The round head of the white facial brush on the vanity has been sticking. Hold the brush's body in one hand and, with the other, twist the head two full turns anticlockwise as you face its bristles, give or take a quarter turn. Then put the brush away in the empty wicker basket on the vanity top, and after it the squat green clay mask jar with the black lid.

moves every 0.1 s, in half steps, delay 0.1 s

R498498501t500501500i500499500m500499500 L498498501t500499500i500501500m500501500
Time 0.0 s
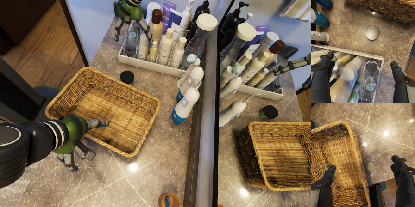C562 R467624278516599503447511416126t500425646i512574647m488574647e369560294 L493624389514597482402516512126t500575645i512426647m488426647e418549407

Rt500509500i500491500m500491500 L498498501501502498500t500491500i500509500m500509500
R498498501499498498500t500512500i500488500m500488500 L499496498503504495500t500488500i500512500m500512500
R499496504498494494500t500511500i500489500m500489500 L505492488510514483500t500489500i500511500m500511500
R503490510497488490500t500510499i500490499m500490499 L514484476520526466500t500489500i500511500m500511500
R506484515495478483500t500511500i500489500m500489500 L523478463531542451500t500489500i500511500m500511500
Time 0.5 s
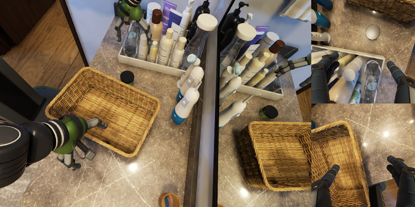C562 R468623278517599503448512415109t500436646i512562647m488562647e369561294 L494623388516597483403519515110t500564646i512437647m488437647e417549406

R512478522493468475500t500505500i500499500m500499500 L530470455540556440500t500489500i500511500m500511500
R513472528491458467500t500513501i500490501m500490501 L536468449550566437500t500489500i500511500m500511500
R518468530490452461500t500503500i500496500m500496500 L540466446555570440500t500489500i500511500m500511500
R519468534491450457500t500503499i500497499m500497499 L547468449560572445500t500489500i500511500m500511500
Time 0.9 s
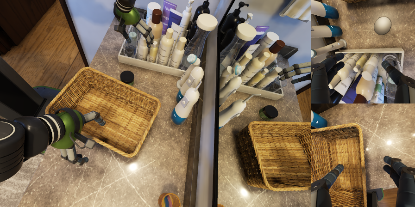C562 R470620281529596504465514407093t500446646i512555647m488555647e367561296 L499619382543590495422540549085t500552646i512449647m488449647e406555401

R522468536492450454500t500505500i500497500m500497500 L548470452564574452500t500489500i500511500m500511500
R522468536494450454500t500522498i500485500m500485500 L549472456569574462500t500495500i500504500m500504500
R522468536496450453500t500499500i500499500m500499500 L550474460572574469500t500480496i500516498m500516498
R522472536498452451500 L551478464578572474500t500495499i500504499m500504499
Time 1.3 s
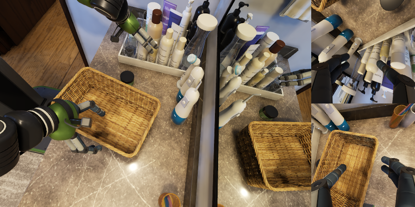C562 R474615287551585511498514401076t500455646i512548647m488548647e365562296 L508614373567574501465531588062t500540646i512461647m488461647e400556396

R524472537500452451500i500508499m500508499 L552482470581572479500t500480495i500516497m500516497
R524474537501454450500 L553484474583570485500t500507502i500496501m500496501
R526474537505456449500 L557486479586568490500
R527476539509458448500 L556488483589564493500t500512502
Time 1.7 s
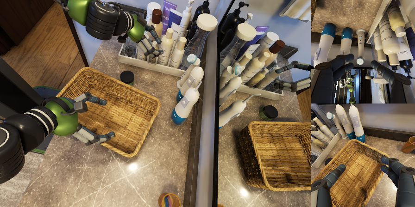C562 R479609294568568528530509405083t500449646i512550647m488550647e367561295 L518610367577564502508486599036t500525643i512472645m488472645e402555392

R529476540514458449500 L557490487590562497500
R527478540517462452500 L558492491591560501500
R527480539519464456500 L558494493590558505500
R523484533520472464500 L553496497587554508500
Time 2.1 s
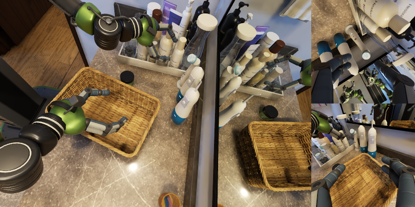C562 R484605301575543550555503416085t500449646i512551646m488551646e375558292 L529608365579561506541439568055t500537645i512465647m488465647e408551389

R517486527518478473500 L545498499577546509500
R511490518512486482500 L533498500558534508500
L521496501536522503500
L506496500517512502500
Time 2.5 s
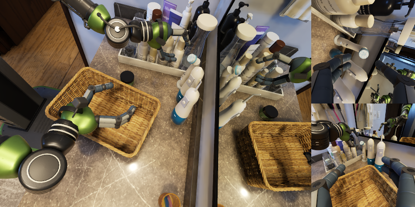C562 R488603306573523565566500425085t500449646i512551646m488551646e386553287 L537608364578561513558421519056t500537645i512465647m488465647e415547388

hold
R497498503500500500500
hold
hold
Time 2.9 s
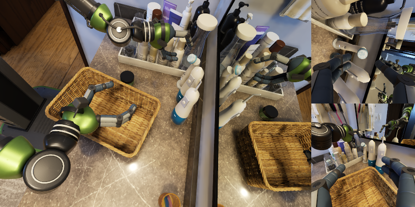C562 R488602307572521566567500426085t500449646i512551646m488551646e387552287 L539608364579561513560420510056t500537645i512465647m488465647e416546388

hold
hold
L497496503
R497496503 L495494503
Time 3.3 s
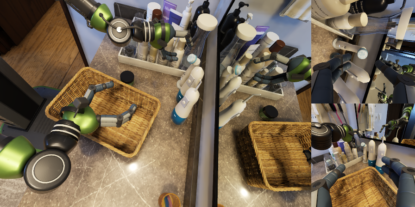C562 R488603307572521566567500426085t500449646i512551646m488551646e387552287 L539608364578561513560420510056t500537645i512465647m488465647e416546388

R495496503 L495494503
hold
hold
hold
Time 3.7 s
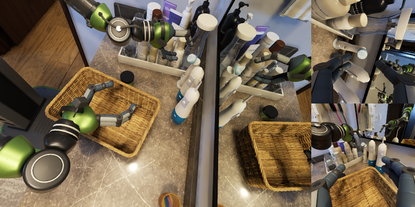C562 R488602307572521566567500426085t500449646i512551646m488551646e387553287 L538608364579561513560420510056t500537645i512465647m488465647e415547389

R498496501
L499496502
Re500512500 Le496514501
R499496502e495526503 L497494503e489530505
Re489540505 Le484546508
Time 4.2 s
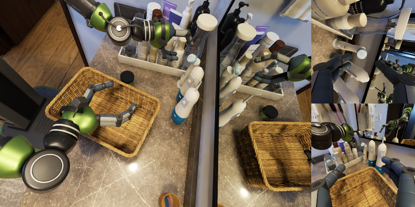C562 R488602307572521566567500426085t500449646i512551646m488551646e387553287 L539608364579561513560420510056t500537645i512465647m488465647e415547389

Re487546505 Le482552509
Re487552505 Le484556508
Re487556505 Le486558508
Re489556505 Le487558505
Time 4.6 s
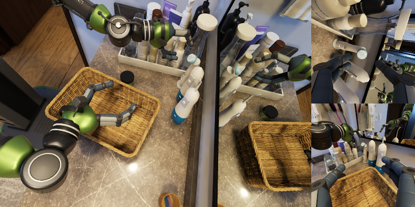C562 R488602307572521566567500426085t500449646i512551646m488551646e384561288 L538608364578561513560421510056t500537645i512465647m488465647e411557391

Re491554504 Le489556505
R496498501e493550504 L498498501e493552504
Re494544502 Le494544502
Re498536501 Le498536501
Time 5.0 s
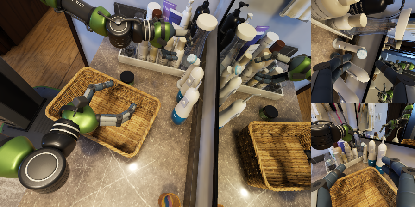C562 R488602307572521566567500426085t500449646i512551646m488551646e381571290 L538607364578561513560420510056t500537645i512465647m488465647e408567392

R499500502 L499500502
R499500502e504514499 Le502514499
hold
hold
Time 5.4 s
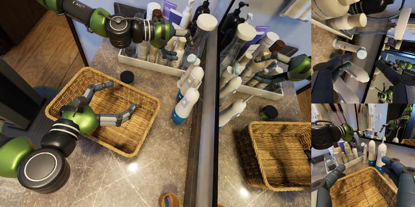C562 R488602307572521566567500426085t500449646i512551646m488551646e380576290 L539608364578561513560420510056t500537645i512465647m488465647e407572393

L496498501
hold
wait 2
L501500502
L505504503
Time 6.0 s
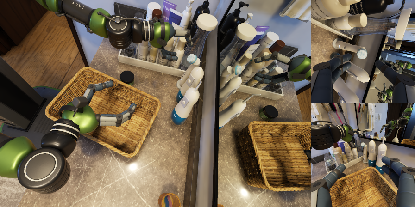C562 R488602307572521566567500426085t500449646i512551646m488551646e380576290 L538608364578561513560420510056t500537645i512465647m488465647e407573393

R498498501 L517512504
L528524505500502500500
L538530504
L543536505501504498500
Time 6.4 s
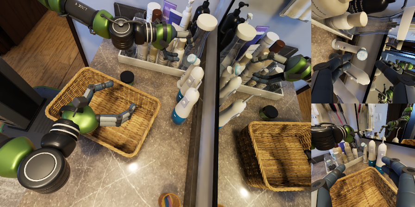C562 R488602307572521566567500426085t500449646i512551646m488551646e380576290 L541610364579560513560420510056t500537645i512465647m488465647e410571392

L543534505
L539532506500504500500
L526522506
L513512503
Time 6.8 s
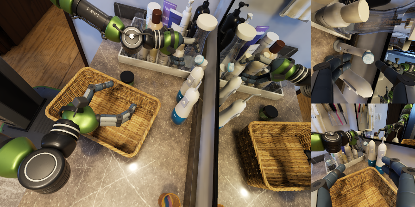C562 R488602307572521566567500426085t500449646i512551646m488551646e380576290 L549616365579560512559420508056t500537645i512465647m488465647e421563389

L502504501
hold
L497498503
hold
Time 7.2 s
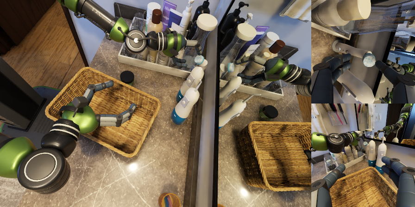C562 R488602307572521566567500426085t500449646i512551646m488551646e380576290 L551618365579560511560420508056t500537645i512465647m488465647e425560388

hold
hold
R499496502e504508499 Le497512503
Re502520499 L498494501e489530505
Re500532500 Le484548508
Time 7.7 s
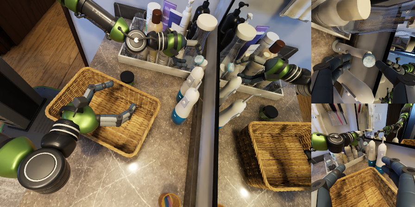C562 R488602307572521566567500426085t500449646i512551646m488551646e380577290 L551618365579560511560420508056t500537645i512465647m488465647e425560388

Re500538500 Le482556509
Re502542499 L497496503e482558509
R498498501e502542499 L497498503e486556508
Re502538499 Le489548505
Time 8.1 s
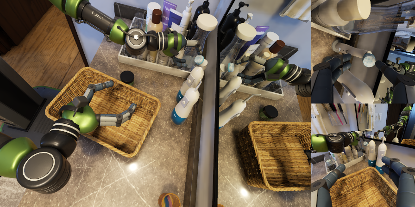C562 R488602307572521566567500426085t500449646i512551646m488551646e379583290 L551618365579560511560420508056t500537645i512465647m488465647e421570390

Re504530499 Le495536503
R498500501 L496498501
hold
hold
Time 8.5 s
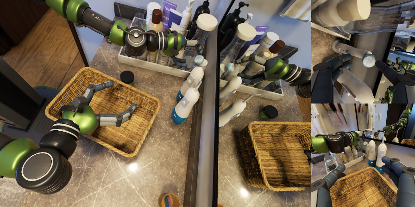C562 R488602307572521566567500426085t500449646i512551646m488551646e379589290 L551618365579560511560420508056t500537645i512465647m488465647e419577391

hold
R499498502 L501496502499502498500
L504492501499504498500
L516486500500508500500
L525486500500510500500
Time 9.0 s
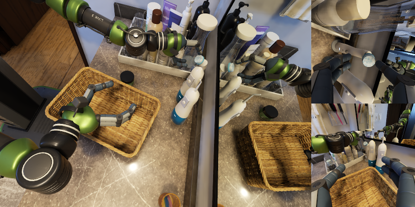C562 R488602307572521566567500426085t500449646i512551646m488551646e379589290 L551618365580560510559420508056t500537645i512465647m488465647e419577391

L533494502500510500500
L532506502
L525510502
L513508503
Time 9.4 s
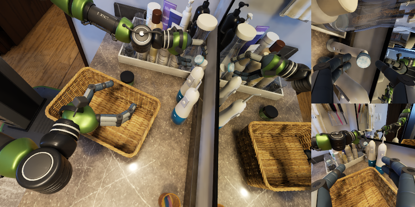C562 R488602307572521566567500426085t500449646i512551646m488551646e379589290 L557617365580560506560420504056t500537645i512465647m488465647e424574391

hold
R496498501 L499498502
hold
hold
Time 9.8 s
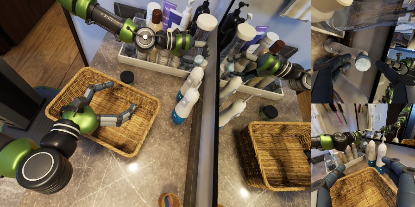C562 R488602307572521566567500426085t500449646i512551646m488551646e379589290 L559618365580560506560420504056t500537645i512465647m488465647e427571390

hold
Lt500496500i500504500m500505500
Lt500495500i500505500
Li500505500m500505500
Lt500495501i500505500m500505500
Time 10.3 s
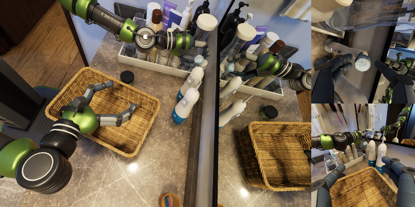C562 R488602307572521566567500426085t500449646i512551646m488551646e379589290 L559618365580560506560420504049t500534645i512468647m488468647e427571390

Lt500495501i500506500m500506500
Lt500495500i500506500m500506500
Lt500494500i500506500m500506500
Lt500494500i500506500m500506500
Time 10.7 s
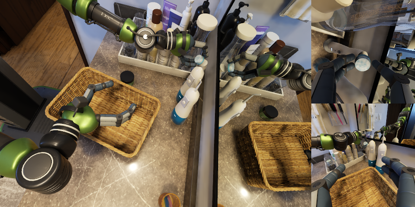C562 R488602307572521566567500426085t500449646i512551646m488551646e379589290 L559618365580560506560420504038t500529646i512474647m488474647e427571390

Lt500494500i500506500m500506500
Lt500499500i500506500m500501500
Lt500484494i500512496m500512496
Lt500469485i500523490m500524490
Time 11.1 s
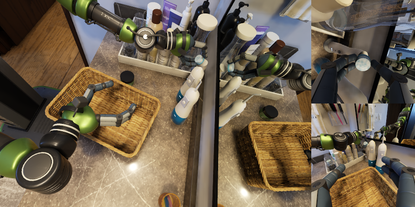C562 R488602307572521566567500426085t500449646i512551646m488551646e379589290 L559618365580560506560420504032t500526646i512478648m488477647e427571390

Lt500463480i500527487m500529487
Lt500470486i500523490m500524490
L497494503t500472487i500522491
L497488503t500470486i500524490m500525490
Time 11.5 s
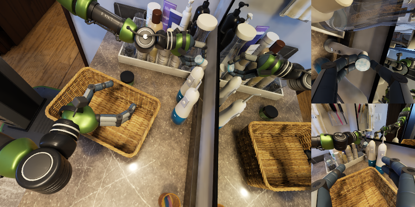C562 R488602307572521566567500426085t500449646i512551646m488551646e379589290 L559618365580560506560420504026t500522644i512479646m488479646e427571390

L495478503t500472487i500522491m500523491
L488466503
L478458504
L466448505499502498500
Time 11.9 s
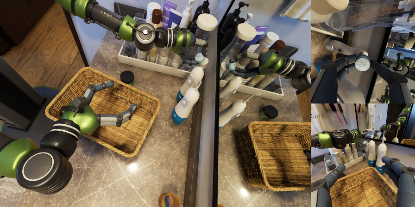C562 R488602307572521566567500426085t500449646i512551646m488551646e379589290 L558615366580560506560420504026t500522644i512480646m488479646e425573391

L455438503
L445426504t500469485i500525489m500527489
L436420502500504500500t500466482i500528487m500530487
R499498502 L430414500t500463478i500531485m500532485
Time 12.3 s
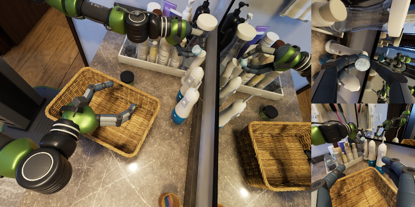C562 R488602307572521566567500426085t500449646i512551646m488551646e379589290 L551605366580560505560420504025t500522644i512480646m488479646e416580394

R501500504 L422410495500506500500t500463479
R507502513499498498500 L417404493499506498500
R516504521 L415402491499508498500m500533485
R526504530500496500500 L416402489500508500500
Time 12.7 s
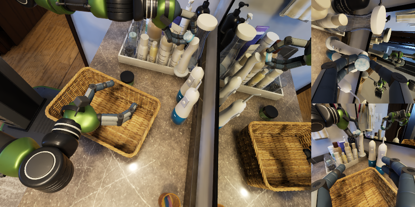C562 R489602308572521566568500426085t500449646i512551646m488551646e379589290 L538589365580560502560420502025t500521644i512480646m488479646e405587396

R532506537500496500500 L417406484502510499500
R537506540500496500500 L424418476502512499500
R536508542500496500500 L429434467500514500500
R536508542500496500500 L437454456500516500500
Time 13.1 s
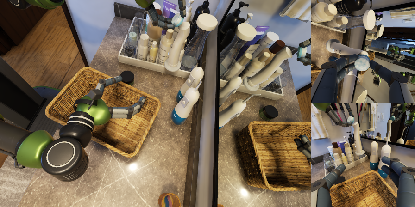C562 R495604314570521568569500428085t500449646i512551646m488551646e385587291 L524574361580560497560420498025t500521644i512480646m488479646e398590398

R536508542500496500500 L445470448500518500500
R538506542500496500500 L456488443500520500500
R536506542500496500500 L466502443500520500500
R533506539500496500500 L475514443499520498500
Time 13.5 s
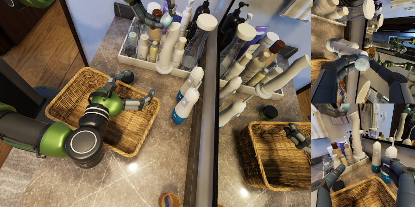C562 R501605321569520570571500430085t500449646i512551646m488551646e391583292 L515570352579560489560420491025t500521644i512480646m488479646e394591397

R527506532 L482522447499518498500
R518504522500498500500 L486524456498514501500
R509500512 L491518467498510501500
L494512479500508500500
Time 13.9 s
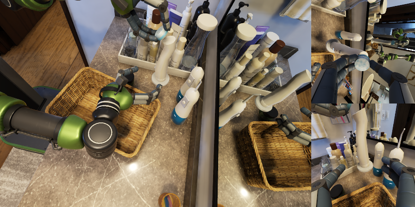C562 R506607327567520571573500431085t500449646i512551646m488551646e397579293 L513573343578560481558420486025t500521644i512480646m488479646e392592397

R499498502 L495506487
Lt500465480i500532484m500533484
hold
hold
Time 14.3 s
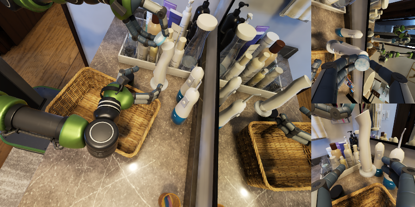C562 R506607327567520571573500431085t500449646i512551646m488551646e398579293 L512575340577560479558420484025t500521644i512480646m488479646e392592397

L499498502
hold
hold
hold
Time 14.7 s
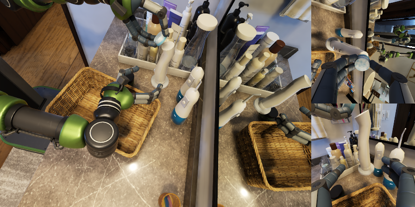C562 R506607327567520571573500431085t500449646i512551646m488551646e398579293 L512575340577560479558420484025t500521644i512480646m488479646e392592397

R503498505499500498500t500505500i500494500m500494500
R509502512
R525506526499500496500
R537510540499500496500t500505500i500494500m500494500
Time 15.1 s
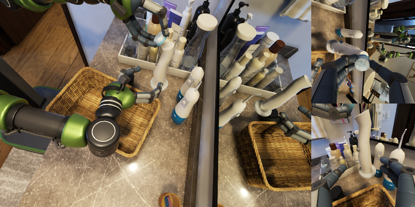C562 R508607328567520571573500431076t500453646i512546646m488546646e399578293 L512575340577560479558420484025t500521644i512480646m488479646e392592397

R548512548500500494500t500505500i500495500m500495500
R549512547t500505500i500495500m500495500
R537510538501500496500t500505500i500495500m500495500
R523504525t500505500i500495500m500495500
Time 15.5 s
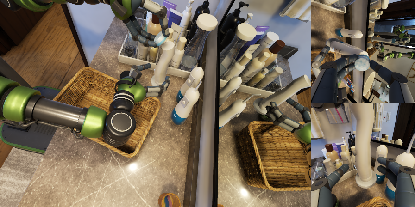C562 R516609336568517571573498431066t500458646i512541646m488541646e409571295 L512575340577560479558420484025t500521644i512480646m488479646e392592397

R508502514t500505500i500495500m500495500
Rt500505500i500495500m500495500 Lt500465481
Rt500505500i500495500m500495500
Rt500505500i500495500m500495500
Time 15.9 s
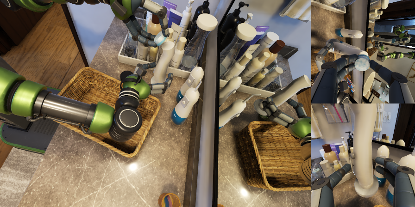C562 R518610338568517571573497431055t500463646i512536646m488536646e414565296 L512575340577560479558420484025t500521644i512480646m488479646e392592397

Rt500505500i500495500m500495500
Rt500505500i500495500m500495500
Rt500505500i500495500m500495500
Rt500505500i500495500m500495500
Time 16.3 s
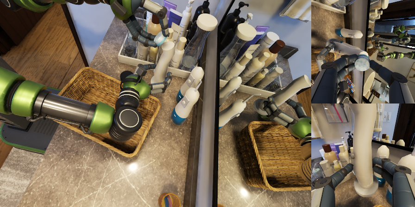C562 R518610338568517571573497431044t500469646i512530646m488530646e414565296 L512575340577560479558420484025t500521644i512480646m488479646e392592397

Rt500505500i500495500m500495500
Rt500501500i500495500m500500501
Ri500496500
R496496501499500498500t500502499i500499500m500499499 L496498501498500499500
R496496501499500496500t500519494i500489497m500486496 L492500502489494499500
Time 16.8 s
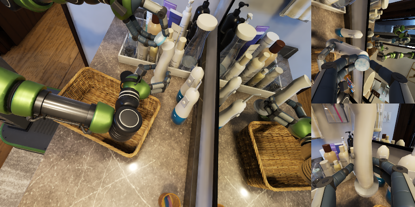C562 R518610338568517571573497431039t500471646i512525647m488529647e414565296 L512575340577560479558420484025t500521644i512480646m488479646e392592397

R496496501497500490500t500533485i500477491m500474491 L487502505476486496500
R496498501496500485500t500541477i500468486m500466486 L477506508459476494500
R496498501492500477500t500539479i500468486 L470508510443470494500
R496496501492500475500t500537480m500465486 L466510511424464495500
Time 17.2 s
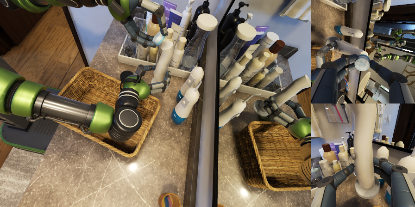C562 R519610338569515571572493431033t500476644i512525646m488528646e414566296 L511576341580556478557418498025t500521644i512480646m488479646e389592398

R496496501493500473500 L466512511410460497500
R496496501494500477500 L470512510397454502500
R496496501495500481500 L475510508385452511500
R496496501497500488500 L483506505377452522500t500466482m500534483
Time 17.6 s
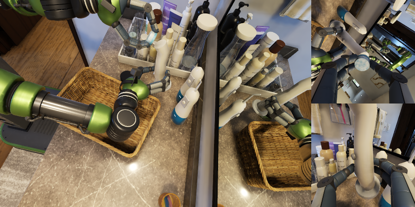C562 R518610338571507571570479432033t500476644i512524646m488528646e413567296 L505578343587542472550429550024t500521644i512480646m488479646e383594400

L490504503375454528500
R496496501499498498500 L494502502377456534500
L496500501377456536500
L496500501375456537500
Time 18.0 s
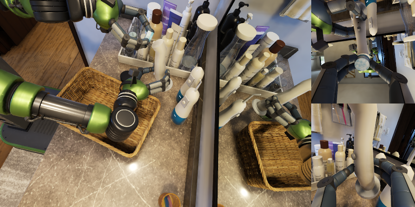C562 R518610338571505570569474432033t500476644i512525646m488528646e412567296 L504579343590532470534491594024t500521644i512480646m488479646e386593396

L496500499375456537500
L496500499377458536500
L496500499379458536500
L498498499381460535500
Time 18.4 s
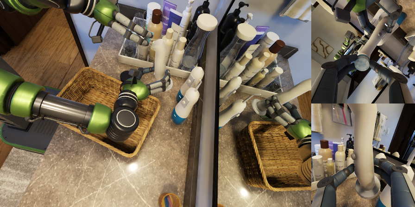C562 R519610338571505571569474432033t500476644i512524646m488528646e413567296 L503579343591529471504564577024t500521644i512480646m488479646e391591393

L498498499383460535500
Rt500536481i500467485 L498498499382460533500
L496498499381460533500
L496498499379458534500
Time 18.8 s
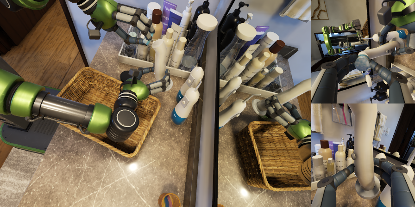C562 R519610338571505571569474433033t500476644i512525646m488528646e413567296 L503579342593528475475596514024t500521644i512480646m488479646e394591395

L496496499377458534500
L498496499377458534500
L498496499375458535500
L498496499375458535500
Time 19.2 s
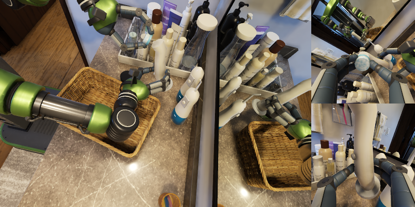C562 R519610338571505571569474433033t500476644i512524646m488528646e413567296 L503579342593529478464572441024t500521644i512480646m488479646e391592400

L498496501375458535500
L497496503388462531500
L497498503408468526500
L498498501438480516500
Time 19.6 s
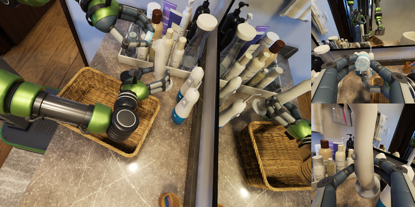C562 R519610338571505571569474433033t500476644i512524646m488528646e413567296 L503578342592533480477505403024t500521644i512480646m488479646e384594404

hold
L498498501488496501500
hold
hold
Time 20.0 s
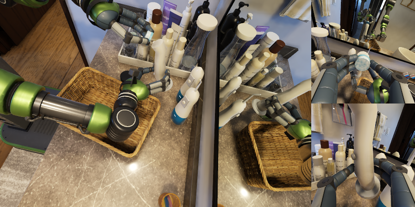C562 R519610338571505571569474433033t500476644i512524646m488528646e413567296 L503578342592534480487477404024t500521644i512480646m488479646e382595406

hold
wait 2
R494494500
Lt500466483i500532483
hold
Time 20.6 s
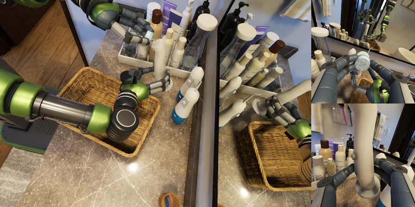C562 R518610338571505571569474433033t500476644i512524646m488528646e413567296 L503578342592533480487477404024t500521644i512480646m488479646e381595406

hold
Lt500466484i500530485m500532485
Lt500483494i500515494m500516494
Rt500536482m500465485 L498500501502502499500t500500499i500500501m500500501
Lt500501500i500498500m500498500
L498498501500502500500t500502500i500497500m500497500
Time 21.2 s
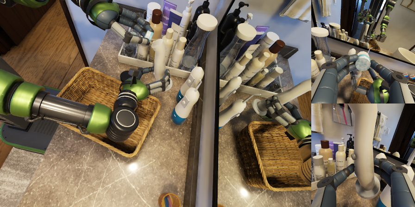C562 R518610338570505571569474433033t500476644i512524646m488528646e412567296 L503578342592533480487477404027t500523645i512480646m488479646e381595406

Lt500502500i500496500m500496500
Lt500508500i500489500m500490500
Lt500510500i500488500m500490500
L498498501502502499500t500511500i500491500
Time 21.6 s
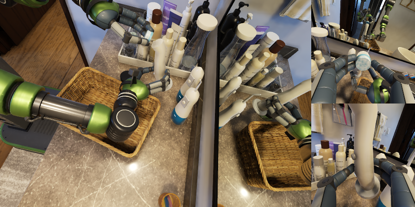C562 R518610338570505571569474433033t500476644i512524646m488528646e412567296 L503578342592534479486477404035t500527645i512475646m488475646e382595406

L498498501519510495500t500504501i500496500
L498498501545518488500t500500501
L498498501577530480500
L498500501605538473500
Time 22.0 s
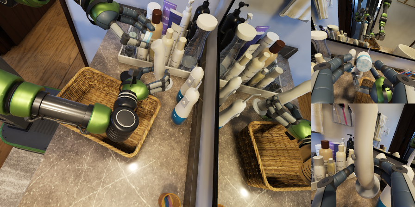C562 R518610338570505571569474433033t500476644i512524646m488528646e412567296 L503578342592533478481488403052t500536645i512467646m488467646e383595405

L499500502620544469500
L499500502626546469500
L499500502628548469500
L497500503629546471500
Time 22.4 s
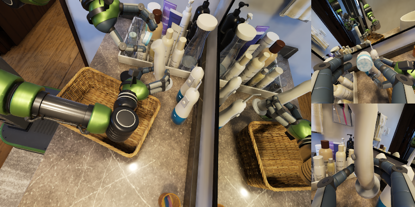C562 R518610338570505571569474433033t500476644i512524646m488528646e412567296 L504578342592532477463554424051t500534646i512467646m488467646e390593401

Rt500535483i500467484 L497500503629546471500
L497498503629544471500
L498498501628544469500
L498498501628544467500
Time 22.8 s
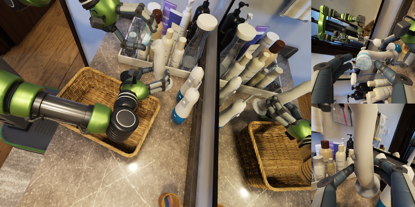C562 R518610338570505571569474433033t500476644i512524646m488527646e412567296 L504579343592533476466594496051t500534646i512467646m488467646e396590395

L498498501630544466500
L497498503630544466500
L497496503630544466500
L497498503630546466500
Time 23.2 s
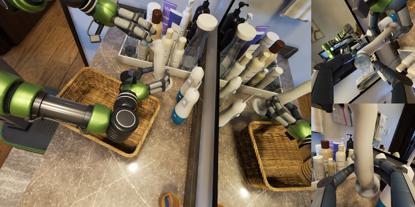C562 R518610338570505571569474433033t500476644i512524645m488527646e412567296 L504578343592532477492571570051t500534646i512467646m488467646e394589391

L499496502630546466500
L499498502626544467500
L497498503608536470500
L496498501583528476500
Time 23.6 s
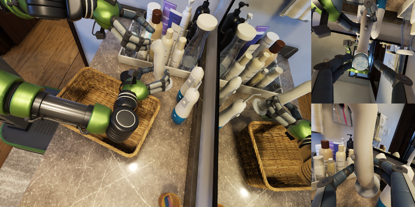C562 R518610338570505571569474433033t500476644i512524645m488527646e412567296 L504578343591533477524501597051t500534646i512467646m488467646e389592393

L496498501550518485500
hold
hold
hold
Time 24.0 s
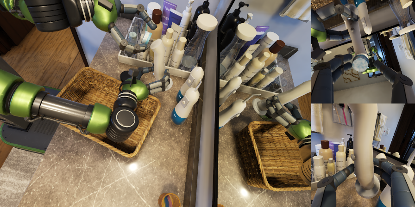C562 R518610338570505571569474433033t500476644i512524645m488527646e412567296 L504578343592533477535463586051t500534646i512467646m488467646e385593396

hold
L496498499499498498500t500495500i500504501m500504501
L493500498499498496500
L491500496499498496500t500495500i500505500m500505500
L491502496499498496500t500495500i500505500m500505500
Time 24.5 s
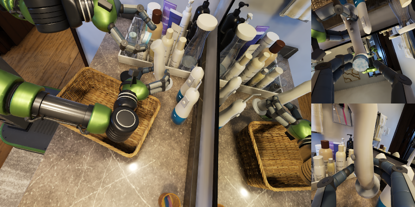C562 R518610338570505571569474433033t500476644i512524645m488527646e412567296 L503578343592532478534462586045t500531646i512469647m488469647e385593396

L493500498t500495500i500506500m500506500
Lt500495500i500505500m500505500
Lt500495500i500505500m500505500
Lt500495500i500506500m500506500
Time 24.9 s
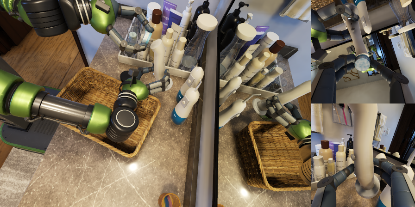C562 R518610338570505571569474433033t500476644i512524645m488527646e412567296 L503579342593530478533462586034t500526646i512475647m488475647e384593396

Lt500499500i500501500m500501500
L498498501498498501500t500484494i500512496m500512496
L498498501481492505500t500469484i500523490m500524490
L498498501459486509500t500459475i500532484m500533484
L498500501424476518500t500462477i500531485m500532485
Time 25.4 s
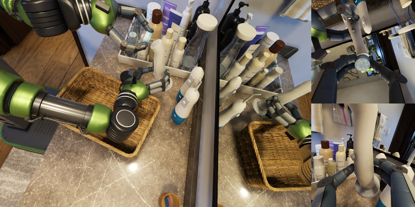C562 R518610338570505571569474433033t500476644i512524646m488527646e412567296 L503579342593530479532464588028t500522645i512478646m488477646e385593395

L499500502395466525500t500464479i500531486m500532485
L499500502376458530500
L498500501370456532500
L496500501370456534500
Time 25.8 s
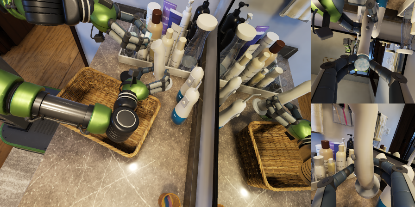C562 R518610338570505571570474433033t500476644i512524646m488527646e413567296 L503579342593530478516521596025t500520643i512479645m488478646e389591392

L496500501370456534500
L496498499368456534500
L498498501368456534500
L498498501368458534500
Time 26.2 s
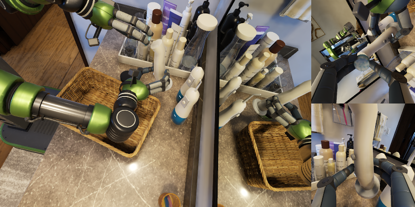C562 R518610338570505571570474433033t500476644i512524646m488527646e412567296 L503579342593530479485584553025t500520643i512479646m488478646e394590391

L496498501368458532500
L496498499368458532500
L496498499368458532500
L496498499366458533500
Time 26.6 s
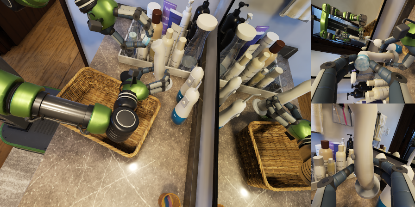C562 R518610338570505571569474433033t500476644i512524646m488527646e412567296 L503579341593530479465589473025t500520643i512479646m488478646e393591396

L496498501366458533500
L498498501366458533500
L498498501369460530500
L498498501389466525500
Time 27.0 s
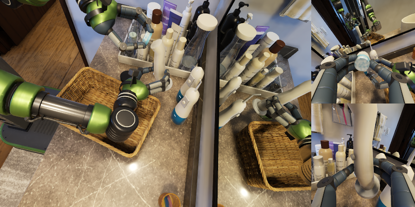C562 R518610338571505571569474433033t500475644i512524645m488527646e412567296 L503579341593531479469533411025t500520643i512479646m488478646e387594403

L497500503414472518500
L498500501449484511500
L498500501476492504500
hold
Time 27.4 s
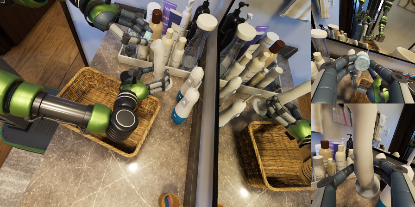C562 R518610338571505571569474433033t500475644i512523645m488527646e412567296 L502578341593531478485476404025t500520643i512479646m488478646e380595406

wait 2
Lt500472487i500524491m500525490
Lt500490497i500508498m500509498
L498498501500502500500t500501500i500499500m500499500
Lt500502500i500498500m500498500
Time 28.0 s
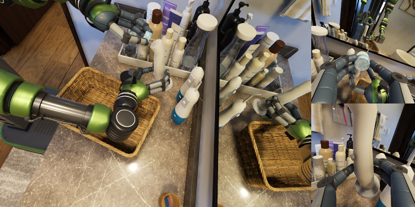C562 R518610338571505571569474433033t500475644i512524645m488527646e412567296 L502578342593531479487473405026t500521644i512479646m488478646e380595406

Rt500536484i500467484 L498498501498502501500t500502500i500497500m500497500
Lt500503500i500497500m500496500
Lt500509500i500491500m500491500
L499500502504504499500t500512501i500489500
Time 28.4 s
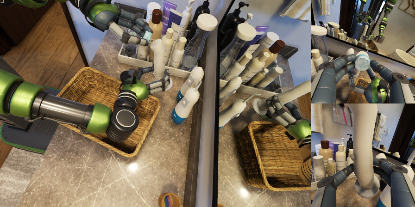C562 R518610338570505571569474433033t500475645i512523645m488527646e412567296 L502578341592531477486473405033t500524644i512475646m488474646e380595406

L499498502521510494500t500508501i500493500
Rt500537482 L499498502546518488500m500498500
L498498501579528477500
L498500501606538470500
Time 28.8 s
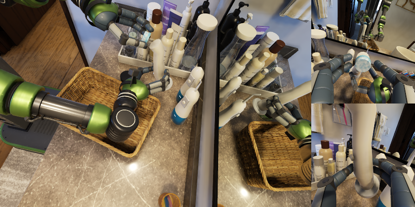C562 R518610338570505571569474433033t500474645i512523645m488526646e412567296 L503579342592531476480484403051t500534645i512467646m488467646e381595406

L499500502624542468500
L499500502630544466500
L499500502632544468500
L499500502632544468500
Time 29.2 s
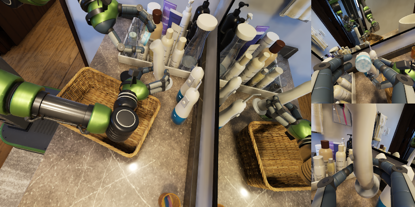C562 R518610338570505571569474433033t500474645i512523645m488526646e412567296 L503579342592530476463552423051t500535645i512467646m488467646e389593402

L499498502632542468500
L497498503632542468500
L497498503632542466500
L497498503632542466500
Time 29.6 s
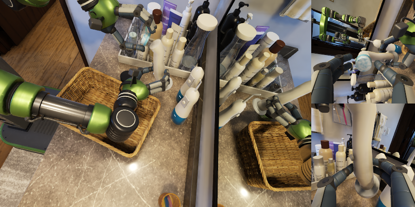C562 R518610338570505571569474433033t500474645i512523645m488526646e412567296 L503579342592531475467594495051t500535645i512467646m488467646e395591395

L499498502632542466500
L499496502632544466500
L499498502631544464500
L497498503631544464500
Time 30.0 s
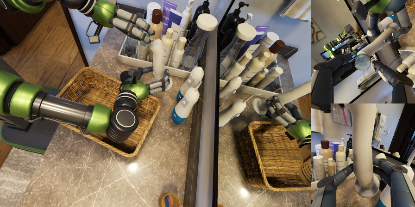C562 R518610338570505571569474433033t500474645i512523645m488526646e412567296 L503579342592531476494571570051t500535645i512467646m488467646e393590391

L496496501631544464500
L497498503629542464500
L496496501609536467500
L497500503584528474500
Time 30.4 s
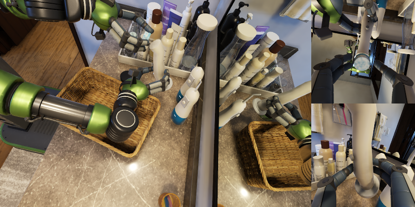C562 R518610338570505571569474433033t500474645i512523645m488526646e412567296 L503578342592532475526499596051t500535645i512467646m488467646e388592394

L498498501550516485500
L499498502523508492500
hold
hold
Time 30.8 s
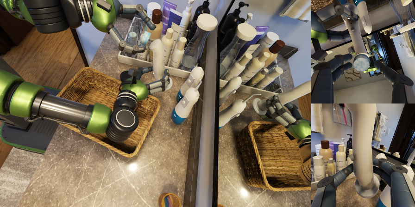C562 R518610338570505571569474433033t500474645i512523645m488526646e412567296 L503578342592531476536460584051t500535645i512467646m488467646e384593397

hold
L496500501499500498500t500496500i500503500m500504500
L494500500t500495500i500504500
L491502498499500496500m500505500
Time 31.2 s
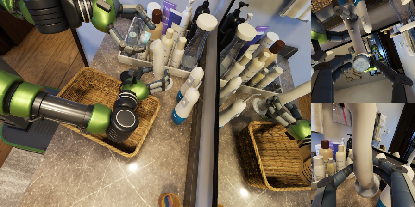C562 R518610338570505571569474433033t500474645i512523645m488526646e412567296 L503579342592530476536459584048t500533645i512468646m488468646e384594397

Lt500495500i500504500m500504500
Lt500495500i500504500m500504500
L496498501t500495500i500504500m500504500
Lt500495500i500504500m500504500
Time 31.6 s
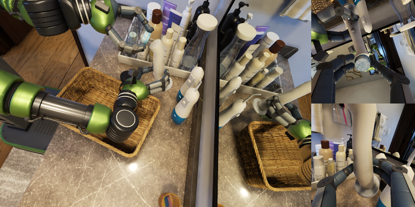C562 R518610338570505571569474433033t500474645i512523645m488526646e412567296 L502579342593529476535459584037t500527645i512472646m488473646e383594397

Lt500495500i500504500m500504500
Lt500500501i500504500m500501500
L498498501496498501500t500501500i500504500m500499500
L498498501479492506500t500491497i500505499m500506498
L498498501455486512500t500474489i500516495m500519494
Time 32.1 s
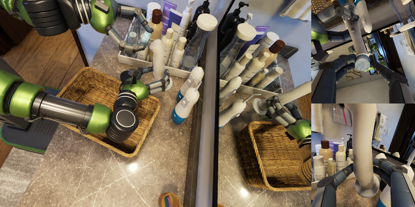C562 R518610338570505571569474433033t500474645i512523645m488526646e412567296 L502579342593529476535460585033t500526646i512476646m488475647e383594397

L498500501421476521500t500468485i500521492m500524492
L498500501394466528500t500472487i500522492m500523492
L498500501377460534500t500472486i500525490m500525491
L498500501369458538500t500469483i500528488m500528489
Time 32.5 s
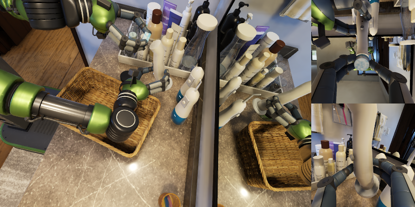C562 R518610338570505571569474433033t500474645i512523645m488526646e413567296 L502579342593528475526500597026t500520644i512477646m488477646e386593394

L496500501369458538500t500465480i500531486m500530487
L496500501369458538500t500464479i500532486m500531486
L496500501369458536500i500531486
L498500501369458538500
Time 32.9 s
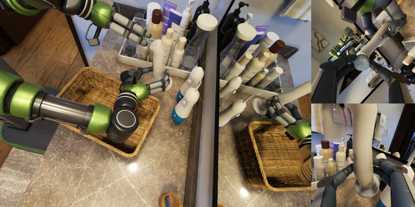C562 R518610338570505571570474433033t500474645i512523645m488526646e413567296 L502579342593529476496572569025t500520644i512478646m488477646e392591392

R496496501501502502500 L499496498370458540500
R496496501502502506500 L505494497371458544500
R496496501504500514500 L513490495372454550500
R496496501505500519500 L519484493374450556500
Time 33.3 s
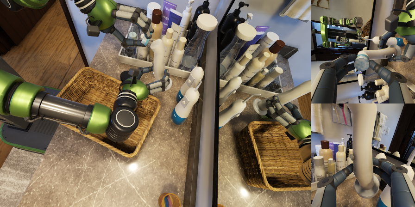C562 R518610338571505571570476432033t500474645i512523645m488526645e412568296 L503579342592531477467594494025t500520644i512478646m488478646e394591395

R498494501507500525500 L527482491377446559500
R498496501507500527500 L530482490380442562500
R496494501509500527500 L530484490384436561500
R496494501508500525500 L529486491388434556500
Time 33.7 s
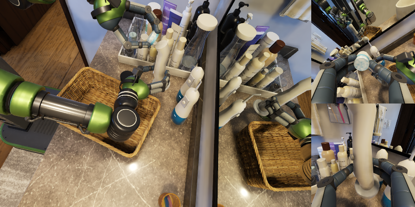C562 R518610338569513571572488432033t500474645i512523645m488526645e413567296 L507577340587544478457548424025t500519643i512478646m488477646e399589397

R494496500505500519500 L521490493404440546500
R496494499504500514500 L513492495426452534500
R494496502502500508500 L505496497456472520500
hold
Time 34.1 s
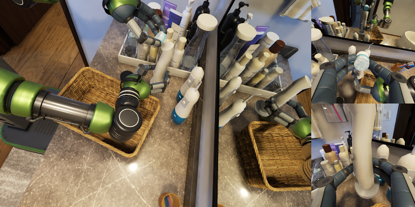C562 R518610338568519571573500431033t500474645i512523645m488526645e414566296 L512575339580557479485485402025t500519643i512478646m488477646e400589398

hold
R496496501t500538481i500469485m500468487
Lt500465481m500532486
hold
hold
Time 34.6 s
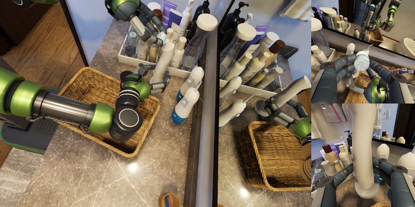C562 R518610338567520571572501431033t500474645i512523645m488526645e414566296 L512575339579558479491476403025t500520644i512478646m488478646e400589398

hold
L498500501
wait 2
Rt500521493i500483494m500483495
Rt500499500i500499500m500499500
Rt500499500i500501500m500501500
Rt500498500i500502500m500502500
R494494500t500498500i500503500m500504500
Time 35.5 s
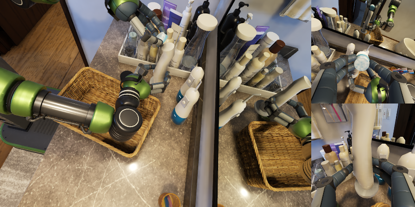C562 R518610338567520571572501431036t500472645i512524645m488527646e414566296 L512575339579558478491476403025t500520644i512478646m488478646e400589398

R493496498t500492500i500509501m500508501
R487496491t500487500i500515501m500512501
R479494483t500489500i500513501
R462488466m500506500 L496496499t500466481i500532485m500532485
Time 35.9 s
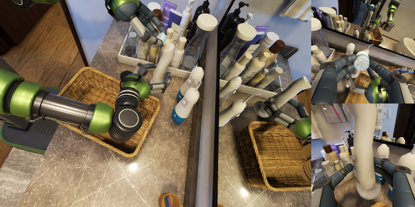C562 R518610337567520571573501431050t500465645i512532646m488534646e413567296 L512576339579558478491476403025t500519644i512478646m488478646e400589398

R448484452 L491496498
R436482436499506504500 L482496494500498500500
R430482423497512511500 L468498490
R426482414494524518500 L452498483
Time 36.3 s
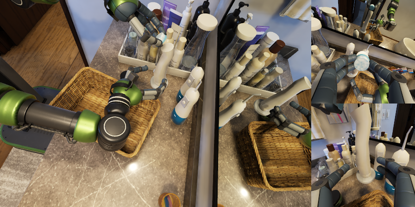C562 R511608330568520571572502431063t500459645i512540646m488540647e403576294 L511575338579558478491476403025t500520643i512478646m488478646e399589398

R422482407492532525500 L439498479498498501500
R419484401491540529500 L421496473498496501500
R420484399490544532500 L407496468
R420486399488544534500 L391496462499494502500
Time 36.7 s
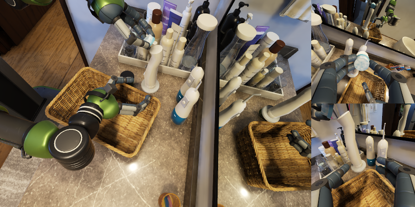C562 R498606313575533557558507419064t500459645i512540646m488540647e384587293 L502575335579558479492476403025t500520643i512478646m488478646e393591399

R422486398488544534500 L382498458
R424486398488544534500 L375498456499494502500
R424486398488544534500 L372500455499494502500
R424486398488546534500 L373500457497494503500
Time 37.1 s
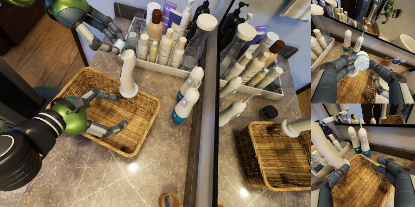C562 R485604294578553533533510406064t500459645i512540646m488540647e369593294 L482575327579559481496475403025t500520643i512478646m488478646e383594400

R424488398489546536500 L375504458
R426488397489546536500 L387514461499496502500
R429488401488544534500 L398528467499496502500
R435488409489540530500 L416546472
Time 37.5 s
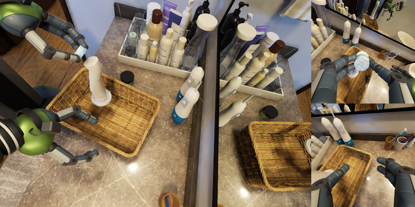C562 R472602275571570509504508400064t500459645i512540646m488540647e363594294 L461576320578560483499474404025t500519643i512478646m488478646e374596403

R443490426490532525500 L432562476498498501500
R460492448492522519500 L448580483
R478496471495514512500 L462594489
L478602495
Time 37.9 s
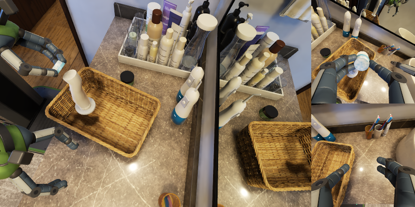C562 R462601261559580491483501401064t500459645i512540646m488540647e362594293 L448586315578560484501473404025t500519643i512478646m488478646e369596409

L487606499
R499498502 L495598503t500466482
L497586503
L499568502
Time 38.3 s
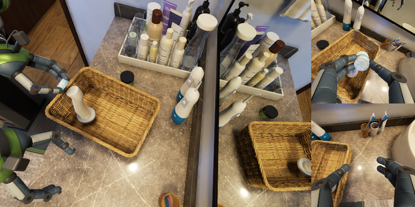C562 R461601259557582488480499402064t500459645i512540646m488540647e362594293 L446604314578560484501473404025t500519644i512478646m488478646e365597415

L499552502
L499534502
L497522503
hold
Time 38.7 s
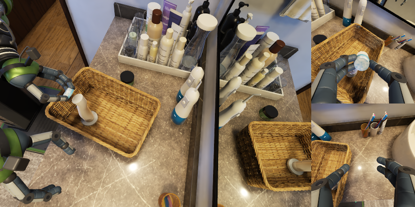C562 R461601259557582488480499402064t500459645i512540646m488540647e362594293 L446615314578560484501473404025t500520644i512478646m488478646e364596417

L498504501
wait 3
R499498502
hold
hold
R501500504
hold
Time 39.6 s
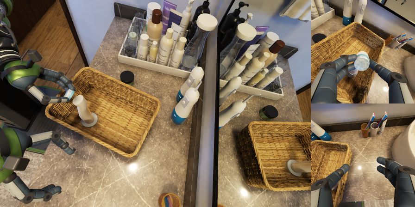C562 R460601259557582488480499402064t500459645i512540646m488540647e362594293 L446616314578560484501473404025t500520644i512478646m488478646e364596417

hold
hold
Lt500472487i500526488m500526489
Lt500489497i500511497m500511497
Lt500501500i500499500m500499500
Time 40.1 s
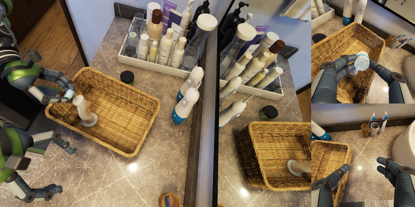C562 R461601259557582488480499402064t500459645i512540646m488540647e362594293 L446616314578560484501473404025t500520644i512478646m488478646e364596417

L499500502500498500500t500502500i500498500m500498500
Lt500502499i500497500m500497500
L497500503t500502499i500496500m500496500
Lt500512500i500487500m500489500
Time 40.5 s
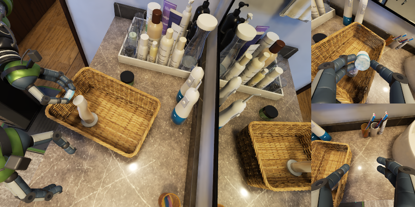C562 R461601259557582488480499402064t500459645i512540646m488540647e362594293 L446616314578560485502473404032t500524644i512476646m488475646e364596417

L497498503t500524501i500480501m500481501
L490492503t500529501i500475501m500475501
L483486505t500520501i500482500m500481500
L467474509
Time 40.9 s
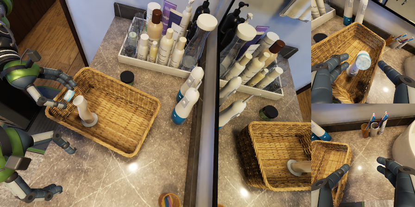C562 R461601259557582488480499402064t500459645i512540646m488540647e362594293 L445616314578560485502473404076t500548645i512455647m488455647e364596417

L455462512t500502500
L456452520501502502500
L466444529503504503500
L496438547508508506500
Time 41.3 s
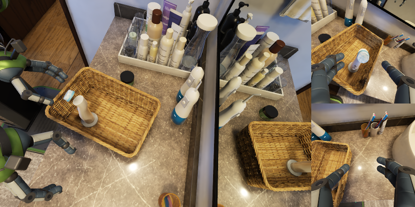C562 R461601259557582488480499402064t500459645i512540646m488540647e362594293 L438610316578561484502473404088t500553645i512448646m488448646e363596420

L525436564512514507500
L550440580515518509500
L565452591515522509500
L573468597515524511500
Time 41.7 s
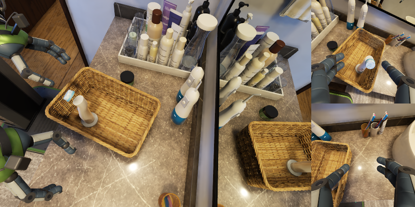C562 R461601259557582488480499402064t500459645i512540646m488540647e362594293 L443600327573566483495480402088t500553645i512448646m488448646e360596424

L578482600517526510500
L578488602517528510500
L580494601517528510500
L579496604515528511500
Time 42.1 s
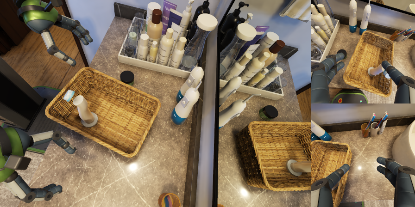C562 R461601259557582488480499402064t500459645i512540646m488540647e362594293 L456597345566572478480489403088t500553645i512448646m488448646e358596419

L578504600515528509500
L567524590513524509500
L554548573512520507500
L536580553510516506500
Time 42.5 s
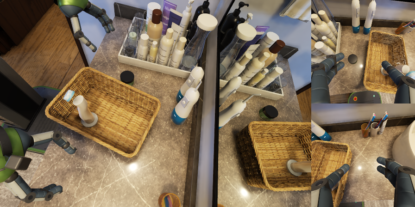C562 R461601259557582488480499402064t500459645i512540646m488540647e362594293 L469599361558577474465495406088t500553645i512448646m488448646e368597413

L526604535507512504500
L515622525505510503500
L511628520505508503500
L511630520505508503500
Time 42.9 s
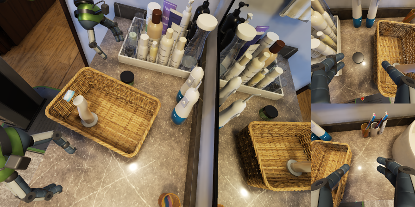C562 R461601259557582488480499402064t500459645i512540646m488540647e362594293 L474617367554580473458498409088t500553645i512448646m488448646e370596412

L513626517505508503500
L510614516505508503500
L508596514
L505566511502504501500
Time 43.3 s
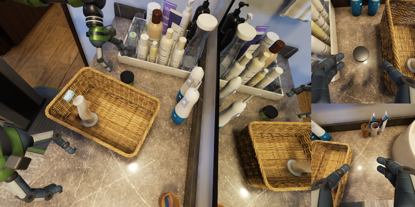C562 R461601259557582488480499402064t500459645i512540646m488540647e362594293 L476639370551582472453499412088t500553645i512448646m488448646e370596412

L502536506
L499514502
hold
L499500502
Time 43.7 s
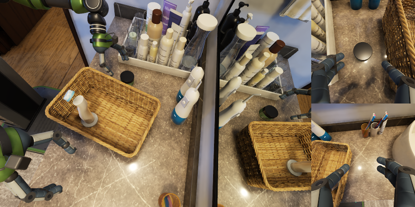C562 R461601259557582488480499402064t500459645i512540646m488540647e362594293 L477646371550582472452500412088t500553645i512448646m488448646e371596412

hold
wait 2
L500502500
L503508497
L513524493
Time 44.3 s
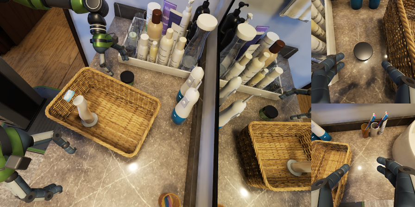C562 R461601259557582488480499402064t500459645i512540646m488540647e362594293 L477646371550582472452500412088t500553645i512448646m488448646e371596412

L522538488
L529552484
L533556483
L533556483
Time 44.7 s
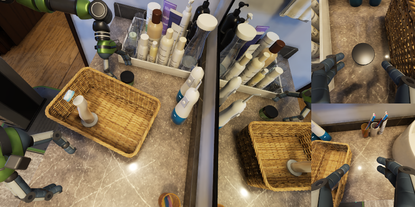C562 R461601259557582488480499402064t500459645i512540646m488540647e362594293 L481653369550582472452500412088t500553645i512448646m488448646e376596412

L529552484
L520540489
L513524495
hold
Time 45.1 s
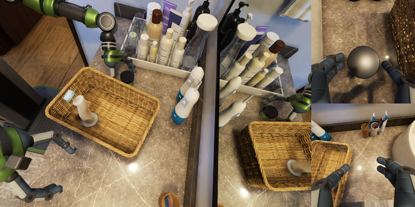C562 R461601259557582488480499402064t500459645i512540646m488540647e362594293 L486662366550582472452499412088t500553645i512448646m488448646e383595410

L502502499
hold
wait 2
Lt500495500i500506500m500506500
hold
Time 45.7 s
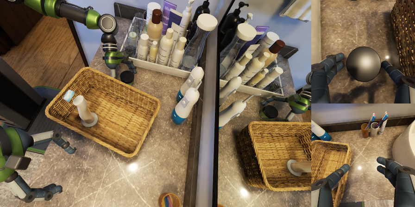C562 R461601259557582488480499402064t500459645i512540646m488540647e362594293 L487663366550582472452500412088t500553645i512448646m488448646e384595410

Lt500495500
Lt500495500i500505500m500505500
Lt500495500i500505500m500505500
Lt500495500i500505500m500505500
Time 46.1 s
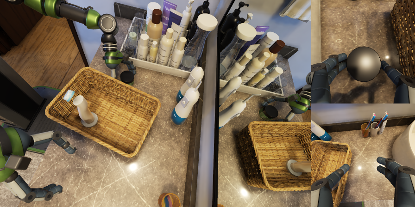C562 R461601259557582488480499402064t500459645i512540646m488540647e362594293 L487663366550582472452500412075t500547645i512455646m488455646e384595410

Lt500495500i500505500m500505500
Lt500495500i500505500m500505500
Lt500495500i500505500m500505500
Lt500495500i500505500m500505500
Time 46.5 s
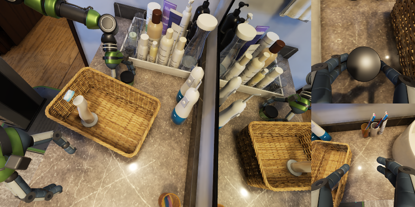C562 R461601259557582488480499402064t500459645i512540646m488540647e362594293 L487663366550582472452500412064t500541645i512460646m488460646e384595410

Lt500500501i500505500m500501500
Lt500497500i500502500m500502500
Lt500490498i500507499m500507499
Lt500482496i500511498m500512498
L498496501t500481496i500513498m500514498
L498494501t500481497i500515498m500516498
L498480501500502500500t500482497
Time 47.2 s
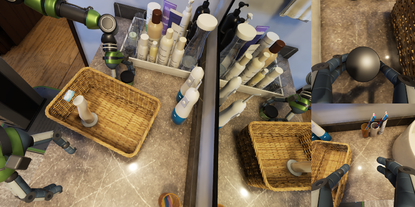C562 R461601259557582488480499402064t500459645i512540646m488540647e362594293 L487663366550582472452500412058t500538645i512463646m488462646e384595410

L498458501
L499428502500504500500
L499398502500504500500
L500378500500506500500
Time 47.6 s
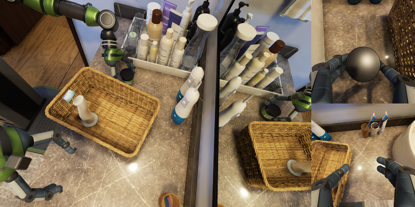C562 R461601259557582488480499402064t500459645i512540646m488540647e362594293 L486657366549582472451500413058t500538645i512463646m488462646e383595410

L499366498500506500500
L500374485500508500500
L502390468500508500500
L503418439500510500500
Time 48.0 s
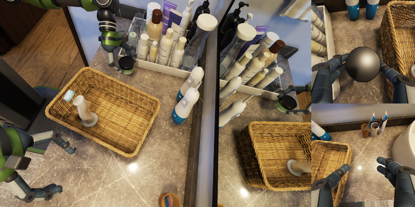C562 R461601259557582488480499402064t500459645i512540646m488540647e362594293 L486635365548582470448500415058t500538645i512463646m488462646e383595410

L505448410500510500500
L507474384500510500500
L509490369498512499500
L509494361498512499500
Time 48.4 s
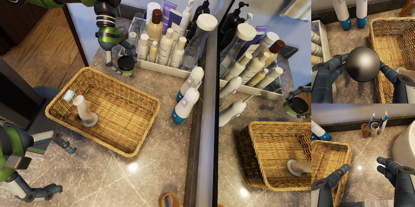C562 R461601260557582488480499402064t500459645i512540646m488540647e362594293 L488624351546583468443500418058t500538645i512463646m488462646e390593407

L511496361498512499500
L509498361500512500500
L510500363500512500500
L507512374500512500500
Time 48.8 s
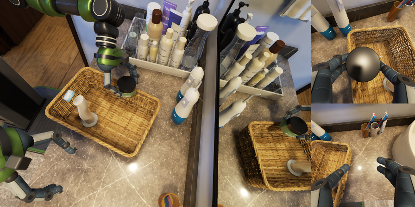C562 R461601259557582488480499402064t500459645i512540646m488540647e362594293 L490624327544582464438500422058t500538645i512463646m488462646e399589398

L505530393498510499500
L505558422498508499500
L502588454
L501612479
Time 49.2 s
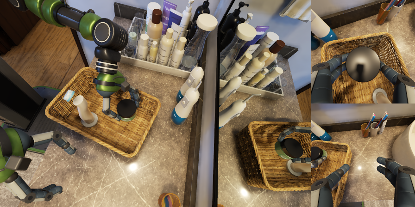C562 R461601259557582488480499402064t500459645i512540646m488540647e362594293 L492629307542582462433500426058t500538645i512463646m488462646e407584388

L499624496
L499618502500500500500
L498602507
L498576507
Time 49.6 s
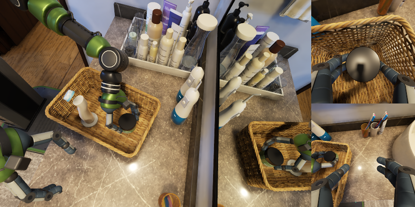C562 R461601259557582488480499402064t500459645i512540646m488540647e362594293 L492649304542582461432499427058t500538645i512463646m488462646e411580384

L497550505
L497526505
L497512503
hold
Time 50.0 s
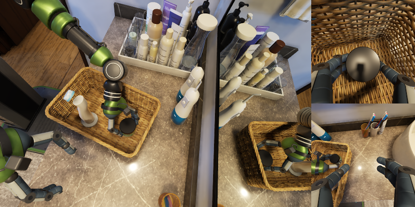C562 R461601259557582488480499402064t500459645i512540646m488540647e362594293 L492660304542582461432500427058t500538645i512463646m488462646e415576381

hold
hold
Lt500487498i500511498m500512498
L499500502500502500500t500495500i500504500m500504500
Lt500501500i500499500m500499500
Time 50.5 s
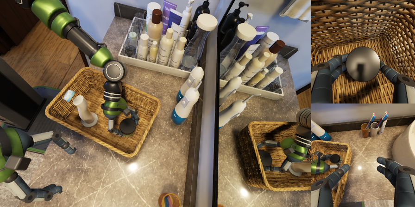C562 R461601259557582488480499402064t500459645i512540646m488540647e362594293 L492661304542582461432500427058t500538645i512463646m488462646e416576381

L499498502500500500500t500502500i500498500m500498500
Lt500503500i500497500m500497500
Lt500504500i500496500m500496500
L497492503t500508500i500493500m500493500
L495484503t500506500m500495500
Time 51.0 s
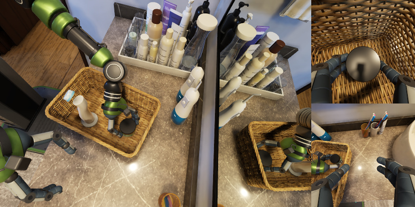C562 R461601259557582488480499402064t500459645i512540646m488540647e362594293 L492661304542582461432500427065t500541645i512460647m488459646e416576381

L492466508
L488446511
L484418517
L478394520
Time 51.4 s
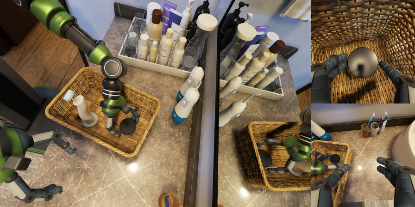C562 R461601259557582488480499402064t500459645i512540646m488540647e362594293 L491656305542582461432500427075t500547645i512455647m488454646e412579384

L476372525
L475360529
L481356538
L488360549
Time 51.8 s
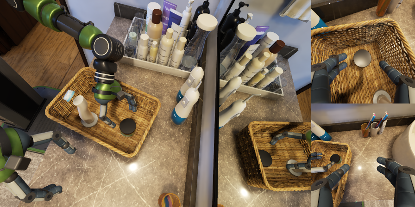C562 R461601259557582488480499402064t500459645i512540646m488540647e362594293 L487636308542582461432500427076t500547645i512454646m488454646e403586390

L498376554
L504398557
L507430544
L505458528
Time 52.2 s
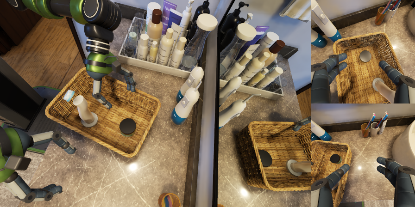C562 R461601259557582488480499402064t500459645i512540646m488540647e362594293 L486614317542582461432500427076t500547645i512454646m488454646e401588393

L501480512
hold
hold
hold
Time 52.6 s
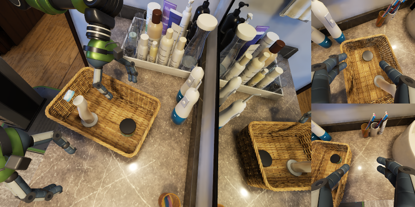C562 R461601259557582488480499402064t500459645i512540646m488540647e362594293 L487609320542582461432500427076t500547645i512454646m488454646e402587394

hold
hold
hold
L499500502
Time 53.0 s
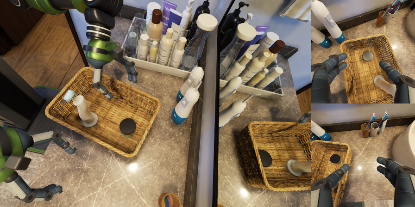C562 R461601259557582488480499402064t500459645i512540646m488540647e362594293 L487609320542582461432500427076t500547645i512454646m488454646e402587394

hold
hold
hold
hold
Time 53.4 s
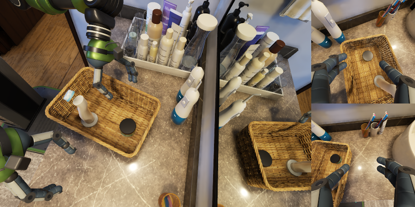C562 R461601259557582488480499402064t500459645i512540646m488540647e362594293 L487609320542582461432500427076t500547645i512454646m488454646e402587394

done
